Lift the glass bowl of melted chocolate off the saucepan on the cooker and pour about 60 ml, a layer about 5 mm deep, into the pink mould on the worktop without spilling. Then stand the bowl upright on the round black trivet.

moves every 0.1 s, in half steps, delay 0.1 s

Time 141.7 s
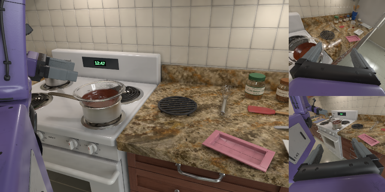C526 R535548285456524587589496546094e526551162 L445547404587536534537500407094e448479340

hold
L496502504498498500500
L492506508496494498500e502502516
L484510516492490496500e505506532
L475516523490484492495e505508546
L467522533486478490500e504512558
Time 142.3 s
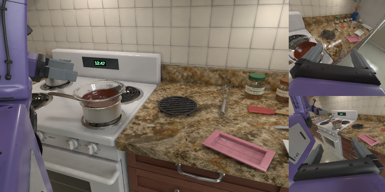C526 R535548285456524587589496546094e526551162 L443548405586536536540497408094e449479342

L459526539482472488494e500514566
L455530545478468487500e494514564
L453532547476464485493e486514556
L455532547476462485500e481512545
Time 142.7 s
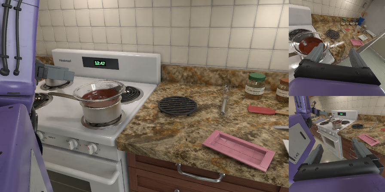C526 R535548285456524587589496546094e526551162 L437552411583534545552485416083e448481352

L457532545476462485492e483510536
L461532543476464485500e487510532
L463532543476464485493e491510530
L465532541474464485500
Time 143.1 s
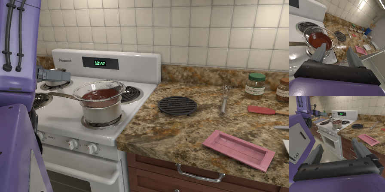C526 R535548285456524587589496546094e526551162 L429558420574534558567466434061e444484361

L469530541474462487494
L471530539476462487500
L475530537476462487495
L479530533476462485500e514510516
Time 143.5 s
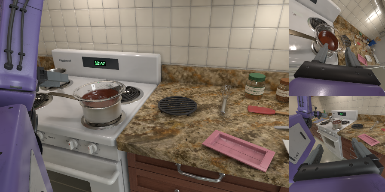C526 R535548285456524587589496546094e526551162 L424563426565537566575453453055e444485364

L481530533476464485500e518512516
L483530530476464485500e522510513
L487528530476464485500e526510507
L491528528476462485500
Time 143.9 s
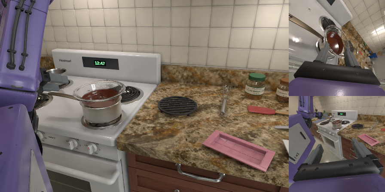C526 R535548285456524587589496546094e526551162 L421568432554542573577441477050e446487366

L495528524474462485497
L497526522474464487497
L499526522476464487500
L501522520478468487500
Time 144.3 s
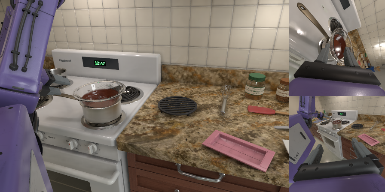C526 R535548285456524587589496546094e526551162 L419573437540550577573432507047e452488366

L502520516482472488500e534510497
L502516512486478490500
L504512508490484494500
L502506504492490496500
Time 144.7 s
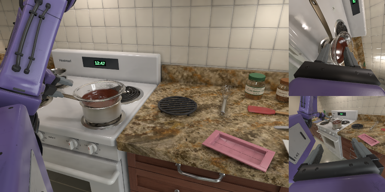C526 R535548285456524587589496546094e526551162 L420576439532555577566429524047e456490366

hold
L500500500498498500500
hold
hold
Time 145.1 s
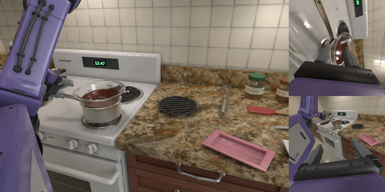C526 R535548285456524587589496546094e526551162 L420577440529558576564429529047e458490365

L500502500
L504508506
L508516512
L517526522
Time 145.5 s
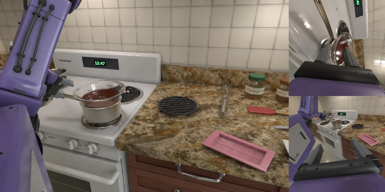C526 R535548285456524587589496546094e526551162 L420578440529558576564429529047e458490366

L523536527
L527540533e503520532
L527542533e505522532
L525534527e505520528
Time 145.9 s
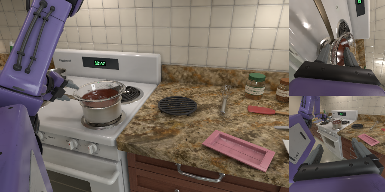C526 R535548285456524587589496546094e526551162 L423583444529558576564429529047e457492370

L519526522e503516520
L510514512
hold
L502502500
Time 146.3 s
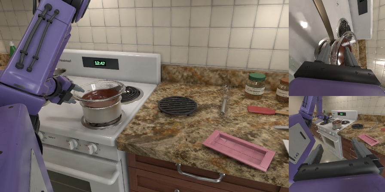C526 R535548285456524587589496546094e526551162 L427588449529558576564429529047e458495374

hold
L500500500500500500460
L500500500500500500460
L500500500500500500474
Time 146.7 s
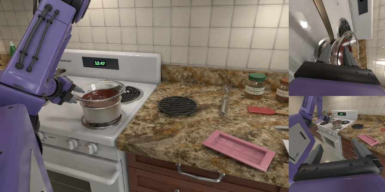C526 R535548285456524587589496546094e526551162 L427588449529558576564429529026e458495374

hold
hold
hold
hold
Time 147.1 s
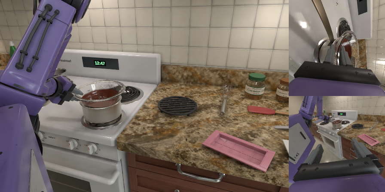C526 R535548285456524587589496546094e526551162 L427588449529557577564429528019e458495374

hold
L498492500
L498482500
L498464500
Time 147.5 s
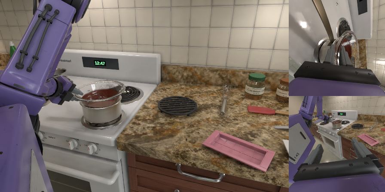C526 R535548285456524587589496546094e526551162 L427588449529558576564429529019e458495374

L498446500e509482466
L500428498e509476458
L500420496e507476454
L500418496e505476454
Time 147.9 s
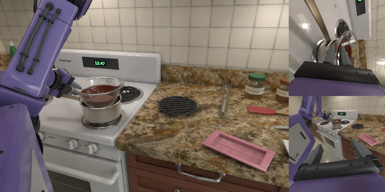C526 R535548286456524587589496546094e526551162 L427580449528559575565431530019e461493368

L500426498e503480458
L500440500
L500456500
hold
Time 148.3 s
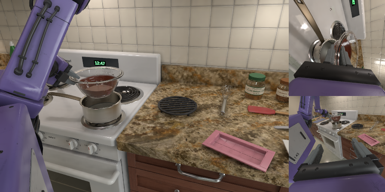C526 R535548285456524587589496546094e526550162 L427569449528559576565431530019e463490361

L500484498
hold
L500492498504500494500
L502494498504500492500
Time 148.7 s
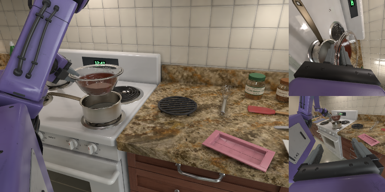C526 R535548286456524587589496546094e526550162 L427567449528559576565431530019e464489359

hold
hold
L500494496
L504492496502502494500
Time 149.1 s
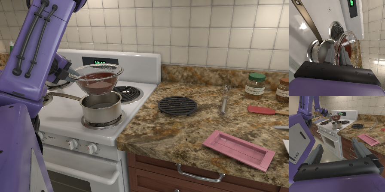C526 R535548285456524587589496546094e526550162 L427567449529558576565430530019e463489359

L510492496504504494500
L522490493504508494500
L536488493504514496500
L552486491502520498500e510500484
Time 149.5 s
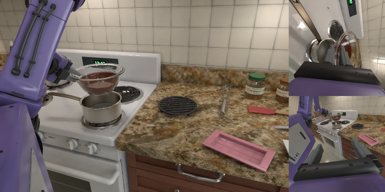C526 R535548286456524587589496546094e526550162 L429567449531558576565429527019e462489359

L566484488502526498500e514500482
L580484486502532498500e513498478
L590482486502536498500e509492476
L598482485502538500500e507494474
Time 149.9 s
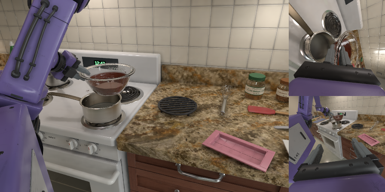C526 R535548286456524587589496546094e526551162 L440565447542558570570430517019e465489356

L600482485504538502500e509494474
L604482485504538504500e511498474
L604480485504538504500e513500476
L604482485504538506500e515502478
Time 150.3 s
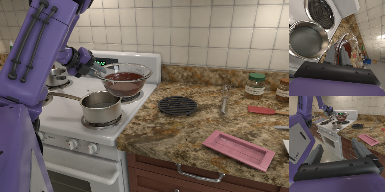C526 R535548285456524587589496546094e526551162 L458563446554560559575434499019e468489352

L604484483506538508500e517504478
L602486483508536508500e519506479
L604490483508536510500e522510481
L604492483508536510500
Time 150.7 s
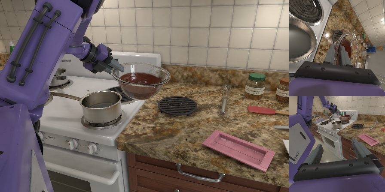C526 R535548285456524587589496546094e526551162 L478561443562563547577441478019e474491347

L606494483508536510500
L604496481510536510500
L603496479512534510500e530520483
L603496479512534510500e524518485
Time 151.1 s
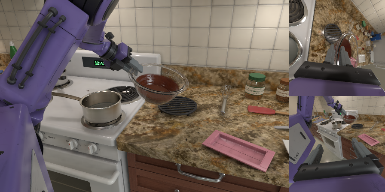C526 R535548286456524587589496546094e526551162 L496562441565566538576450458019e478494344

L605498477514534510500e510506490
L605500477514534510500e494494496
L605500475514534508500e488488500
L605500473514534508500e488490506
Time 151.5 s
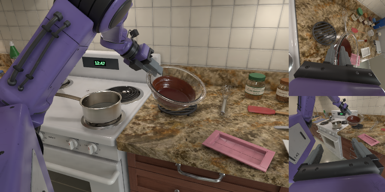C526 R535548285456524587589496546094e526551162 L512563438565568532570460441019e481496342

L605500471514534506500e486490510
L607502469516534506500e494498512
L609502467516534506500e496500516
L609504467516534506500e506510516
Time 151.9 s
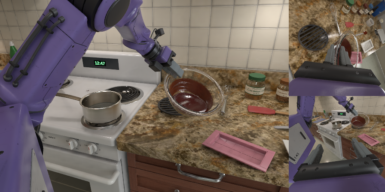C526 R535548285456524587589496546094e526551162 L533564433567570526558474423019e481496342

L611506465516534504500e509512522
L611506463516534502500e511516524
L611506461516534502500e517520524
L607504461514534500500
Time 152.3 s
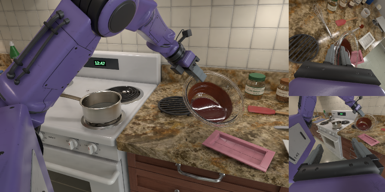C526 R535548285456524587589496546094e526551162 L550567429568570521544484412019e482498344

L601504461514532500500
L591504466512528498500
L577502470508524498500
L559498476506520498500
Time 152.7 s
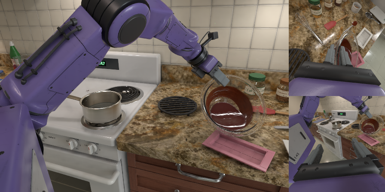C526 R535548285456524587589496546094e526551162 L568569423570569515527493404019e487503346

L542496481504514498500
L526494487502510498500
hold
hold
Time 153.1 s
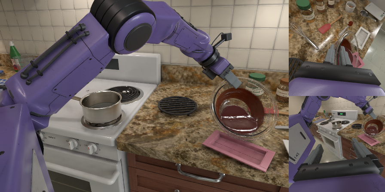C526 R535548285456524587589496546094e526551162 L575569420571569511518496402019e489507348

hold
L498492498496500500500
hold
L498494498496500500500
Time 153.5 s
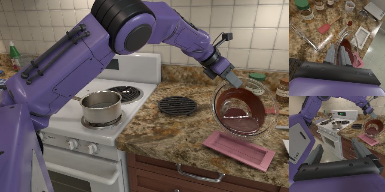C526 R535548285456524587589496546094e526551162 L576569420571569510518496402019e489507348

hold
L496494498496500500500
hold
hold
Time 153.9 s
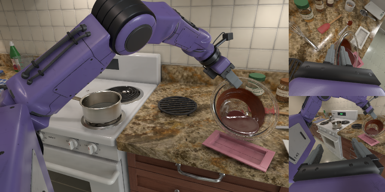C526 R535548285456524587589496546094e526551162 L576569420571570509518495402019e489507349

hold
hold
hold
L498492496
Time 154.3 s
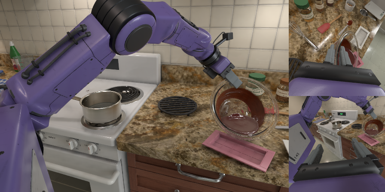C526 R535548285456524587589496546094e526551162 L576569420570570509518495402019e489507349

hold
hold
L496492496
hold
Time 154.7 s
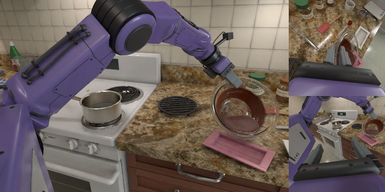C526 R535548285456524587589496546094e526551162 L576569420570570509518495402019e489507349

hold
hold
hold
hold
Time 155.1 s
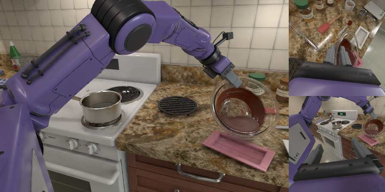C526 R535548285456524587589496546094e526551162 L576569419570570509518495402019e489507349

hold
hold
hold
hold
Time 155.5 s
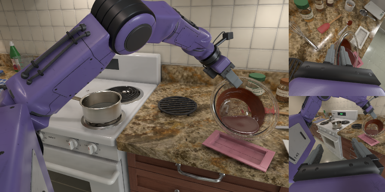C526 R535548285456524587589496546094e526551162 L576569419570570509518495402019e489507349

hold
hold
hold
hold
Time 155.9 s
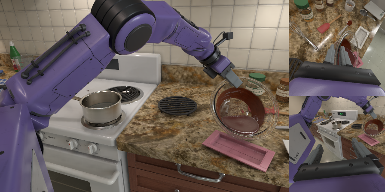C526 R535548285456524587589496546094e526551162 L576569419570570509518495402019e489507349

hold
hold
hold
hold
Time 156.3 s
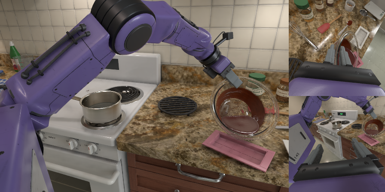C526 R535548285456524587589496546094e526551162 L576569419570570509518495402019e489507349

hold
hold
hold
hold
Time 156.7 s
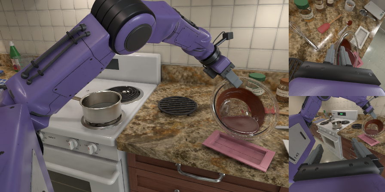C526 R535548285456524587589496546094e526551162 L576569419570570509518495402019e489507349

hold
hold
hold
hold
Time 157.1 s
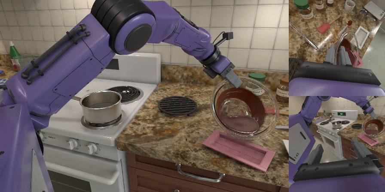C526 R535548285456524587589496546094e526551162 L576569419570570509518495402019e489507349

hold
Le490490512
Le477480527
L496494498e465474539
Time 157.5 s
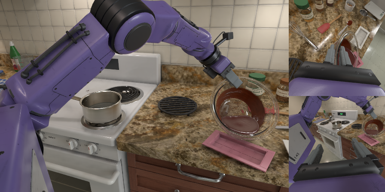C526 R535548285456524587589496546094e526551162 L576569420570570510518495402019e489507349

L496494498496500498500e457472547
Le455476551
L498492494e457478549
L502488486502500496500e465478531
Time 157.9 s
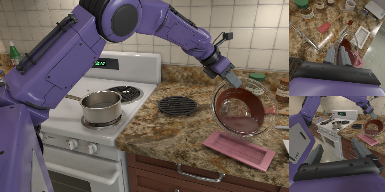C526 R535548285456524587589496546094e526551162 L575569420570571510518495402019e481502357

L503486474510502496500e474476503
L503482464516502498500e483474476
L499480460522502499500e489474462
L497478458524500499500e491472454
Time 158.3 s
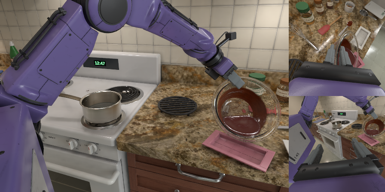C526 R535548286456524587589496546094e526551162 L576568416571569515518503402019e479499357

L495478460524500499500e491474454
L495480466518502500500e491480462
L495486476514502500500e493486474
L496490486e496492486
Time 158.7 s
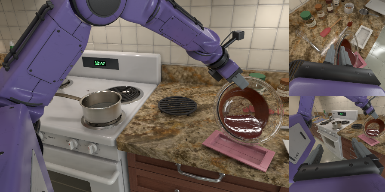C526 R535548285456524587589496546094e526551162 L576565410571566525517517403019e477495349

L498490490504500498500e496494492
L498492492502500498500e496496496
L498492492504500498500e496496496
L498492492e496496498
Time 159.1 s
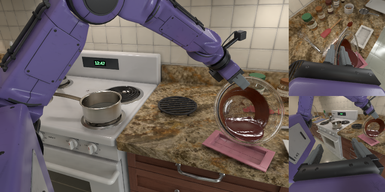C526 R535548285456524587589496546094e526551162 L576564409571565527517521404019e477494346

L498492494502500498500e498496498
L498492494e498496498
L498492494502500498500e498496498
L496492494502500500500e496498498
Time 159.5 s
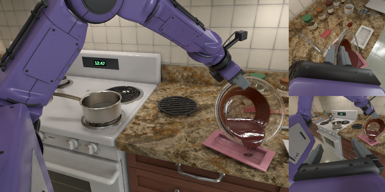C526 R535548285456524587589496546094e526551162 L576564408571564528517523404019e477493345

Le496498498
L492492498502500498500
L490492502
L486492504502500498500
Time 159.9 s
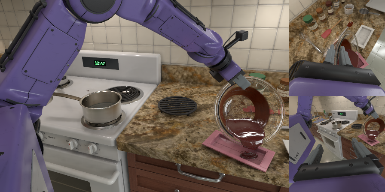C526 R535548285456524587589496546094e526551162 L576564408571564529517525405019e476493345

L484492506
L484492506502500500500
L484492506502500498500
L484492506502500498500
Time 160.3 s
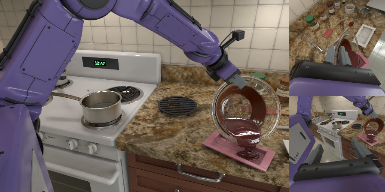C526 R535548285456524587589496546094e526551162 L574563409571564530517526405019e475492346

L484492506502500498500
L484492506
L484492506502500498500
L484492506
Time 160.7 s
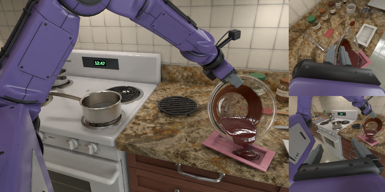C526 R535548285456524587589496546094e526551162 L571563411571563531517527405019e473491347

L484492506502500498500
L484492506
L484494508
L484494508
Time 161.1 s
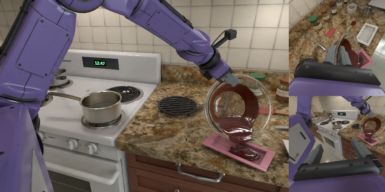C526 R535548285456524587589496546094e526551162 L569562412571563532517529406019e470490349

L484494510
L484494510
L484494510
L484494510
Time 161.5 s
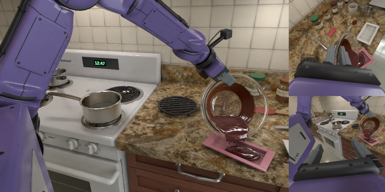C526 R535548285456524587589496546094e526551162 L567563414571563532517529406019e469489351

L486494508
L486494508
L488494508
L488494506
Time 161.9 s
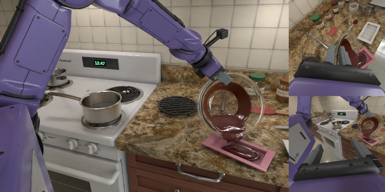C526 R535548285456524587589496546094e526551162 L565562416571563532517529406019e467489352

L488494506
L488494504
L490494504
hold
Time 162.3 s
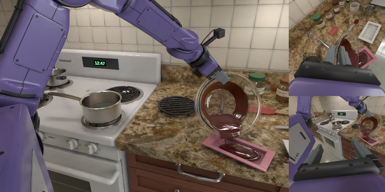C526 R535548285456524587589496546094e526551162 L563562417571563532517528406019e465488354

L496496502
L498504512492500500500
L499510524482500500500
L499514534474500499500
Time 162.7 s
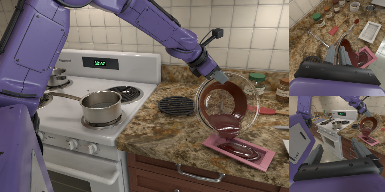C526 R535548285456524587589496546094e526551162 L563563419571564530517526405019e465489355

L499514538472498499500
L499512538472498499500
L497510536472498499500
L497508534472500499500
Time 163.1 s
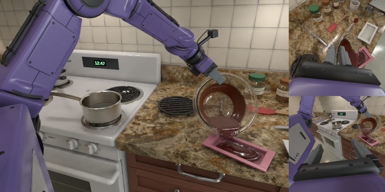C526 R535548286456524587589496546094e526551162 L563566425571568519517509402019e469493360

L497508530474498499500
L497506522482498498500
hold
L498496502
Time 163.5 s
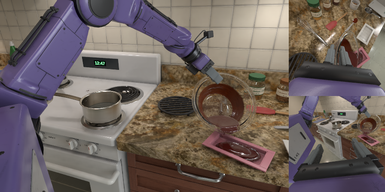C526 R535548286456524587589496546094e526551162 L563569430571570510518496402019e471498367

hold
L498492496496500498500
hold
hold
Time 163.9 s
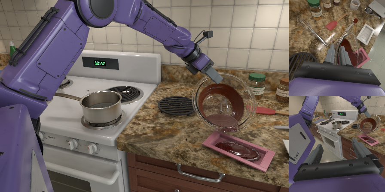C526 R535548285456524587589496546094e526551162 L563569430571570510518496402019e471499367

hold
hold
L498494496
hold
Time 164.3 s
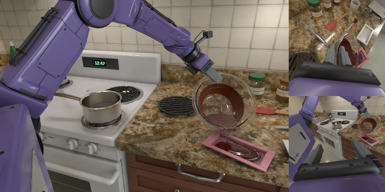C526 R535548285456524587589496546094e526551162 L563569430571570510518495402019e471499368

hold
hold
hold
hold
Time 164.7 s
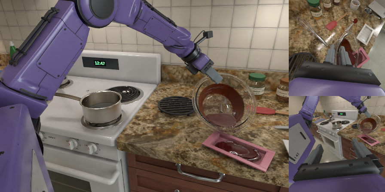C526 R535548285456524587589496546094e526551162 L563569430571570510518495402019e471499368

hold
hold
hold
hold
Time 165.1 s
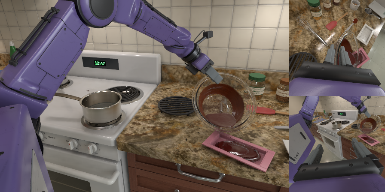C526 R535548285456524587589496546094e526551162 L563569430571570510518495402019e471499368

hold
hold
hold
hold
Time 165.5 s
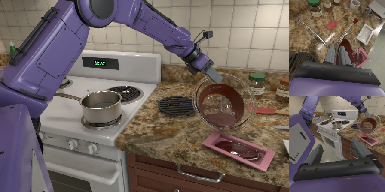C526 R535548285456524587589496546094e526551162 L563569430571570510518495402019e471499368

hold
hold
hold
hold
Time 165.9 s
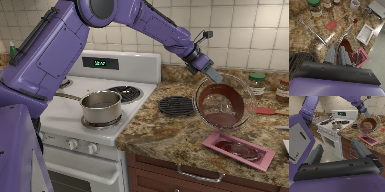C526 R535548285456524587589496546094e526551162 L563569430571570510518495402019e471499368

hold
hold
hold
hold
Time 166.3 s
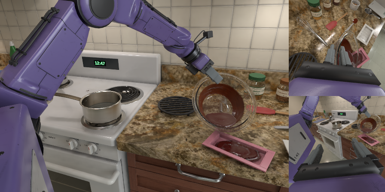C526 R535548285456524587589496546094e526551162 L563569430571570510518495402019e471499368

hold
hold
hold
hold
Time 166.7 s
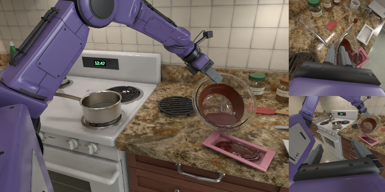C526 R535548285456524587589496546094e526551162 L563569430571570510518495402019e471499368

hold
hold
hold
hold
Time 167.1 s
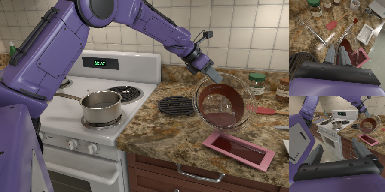C526 R535548285456524587589496546094e526551162 L563569430571570510518495402019e471499368

hold
hold
hold
hold
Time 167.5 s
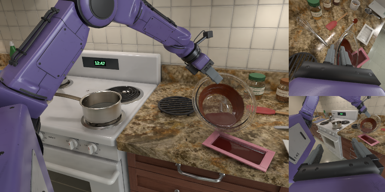C526 R535548285456524587589496546094e526551162 L563569430571570510518495402019e471499368

hold
hold
hold
hold
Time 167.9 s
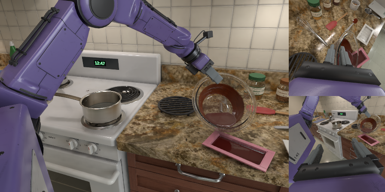C526 R535548285456524587589496546094e526551162 L563569430571570510518495402019e471499368

hold
hold
L498498502494502498500
L498500506488502498500
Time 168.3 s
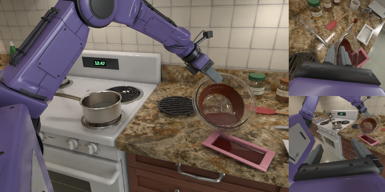C526 R535548285456524587589496546094e526551162 L563569430571570510518495402019e471499368

L498504514482500498500
L495506520476498499500
L483506530474490499500
L469506539472482497500
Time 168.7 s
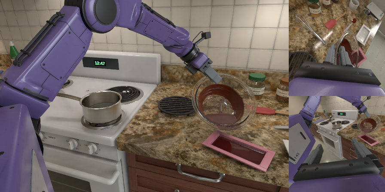C526 R535548285456524587589496546094e526551162 L563570433571571502518485403019e471502372

L457504547472472497500
L447504547472468497500
L443504548474464495500
L441506546474464495500
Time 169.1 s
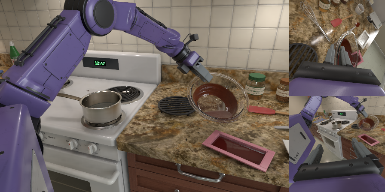C526 R535548285456524587589496546094e526551162 L555572442572570503535468412019e467504377

L441508544474464493500
L439508542474464493500
L439508542476462491500
L441510538476462489500e474490509
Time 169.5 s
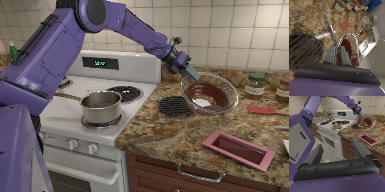C526 R535548285456524587589496546094e526551162 L546574449573568509549457424019e464504379

L441510536478462489500e472492509
L441512534478464489500
L443512534480464487500
L445512531482462484500
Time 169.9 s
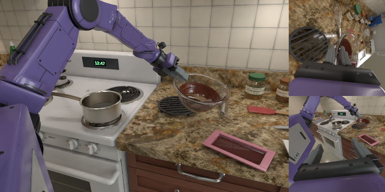C526 R535548285456524587589496546094e526551162 L536577456574565518562446443019e459502381

L445514531482462484500
L447514527484462484500
L447516527484462482500
L449518525486460482500
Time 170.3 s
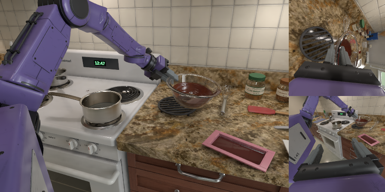C526 R535548286456524587589496546094e526551162 L527580462573562530568437463019e453501383

L449520525488460482500
L451520525490460484500e447506521
L453522523492462488500e462506517
L456524519494464490500e494502504
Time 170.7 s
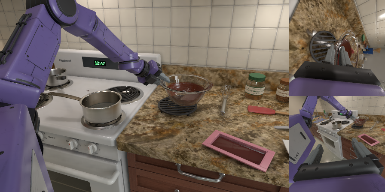C526 R535548286456524587589496546094e526551162 L519584467568558544570430484019e445502386

L462530515496468494500e526502495
L468534513498472496500e546504491
L478532509500482496500e544508495
L488526502500490496500e530512501
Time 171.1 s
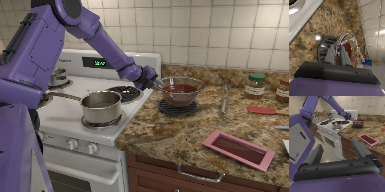C526 R535548285456524587589496546094e526551162 L512590470559558556570429499019e448502385

L494514500e512510504
Le502506504
Le496502504
Le496502502
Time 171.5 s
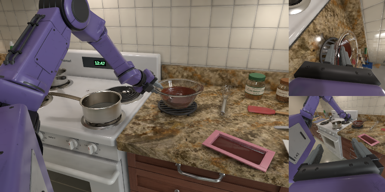C526 R535548285456524587589496546094e526551162 L511593471558557558570428501019e452503385

Le496502502
Le496502502
Le496500504
Le496500504
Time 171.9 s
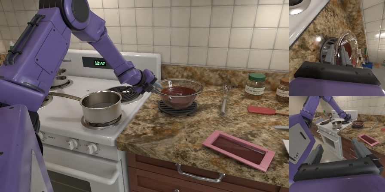C526 R535548285456524587589496546094e526551162 L511593471558557558570428501019e452503385

Le496500504
Le494502502
Le494502502
Le494502502
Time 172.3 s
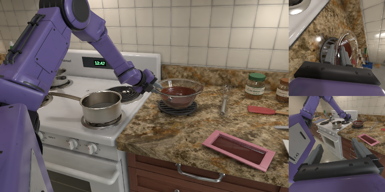C526 R535548285456524587589496546094e526550162 L511593471558557558570428501019e452503385

Le496500502
Le496500504
L500500500500500500533
hold
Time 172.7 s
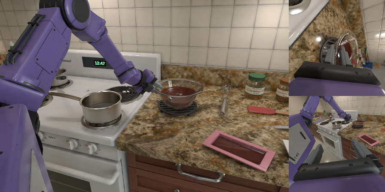C526 R535548285456524587589496546094e526551162 L511593471558557558570428501019e453503385

hold
hold
L496496498
L490490494
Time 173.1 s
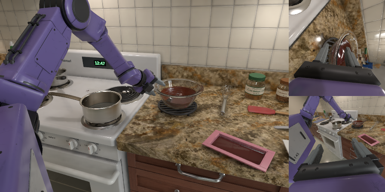C526 R535548285456524587589496546094e526550162 L512593471558557558570428500052e453503385

L480480491
L470468485502500498500
L459456481
L449442477
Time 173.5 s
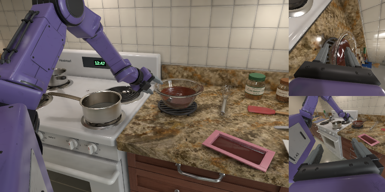C526 R535548285456524587589496546094e526550162 L507588469559556558569428500052e448499382

L445430475e441450458
L443424474e453450445
L447426477e472454439
L455432481e488460442
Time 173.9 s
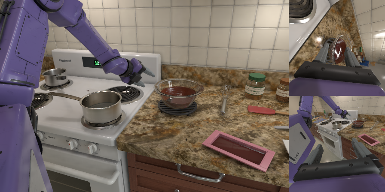C526 R535548285456524587589496546094e526551162 L499578465559556558569428500052e441492377

L468444485e501468450
L478458491e507478462
L486474494e507486474
hold
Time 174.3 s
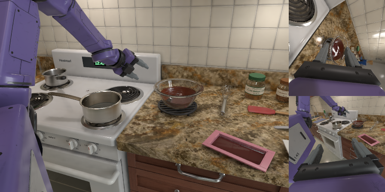C526 R535548285456524587589496546094e526551162 L493569462559556558569428500052e440486368

hold
hold
L500500500
hold
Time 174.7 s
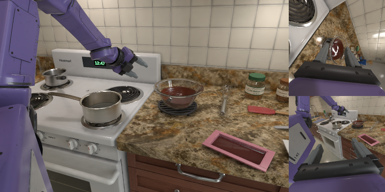C526 R535548285456524587589496546094e526551162 L493568462559556558569428500052e441486366

hold
hold
hold
L502502502
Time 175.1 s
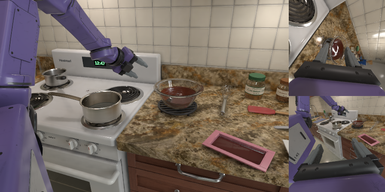C526 R535548285456524587589496546094e526551162 L493568462559556558569428500052e441486366

hold
hold
hold
hold
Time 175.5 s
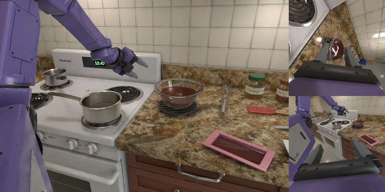C526 R535548285456524587589496546094e526551162 L493568462559556558569428500052e441486367

hold
hold
hold
hold
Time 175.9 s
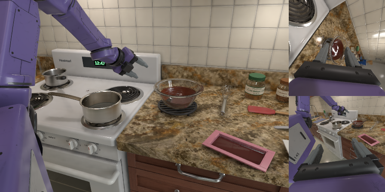C526 R535548285456524587589496546094e526551162 L493568462559556558569428500052e441486367

hold
hold
hold
hold
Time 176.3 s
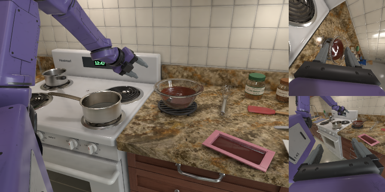C526 R535548285456524587589496546094e526551162 L493568462559556558569428500052e441486367

hold
hold
hold
hold
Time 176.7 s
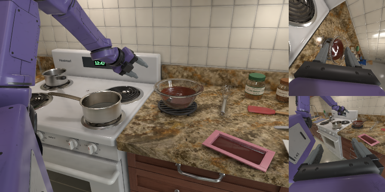C526 R535548285456524587589496546094e526551162 L493568462559556558569428500052e441486367

done
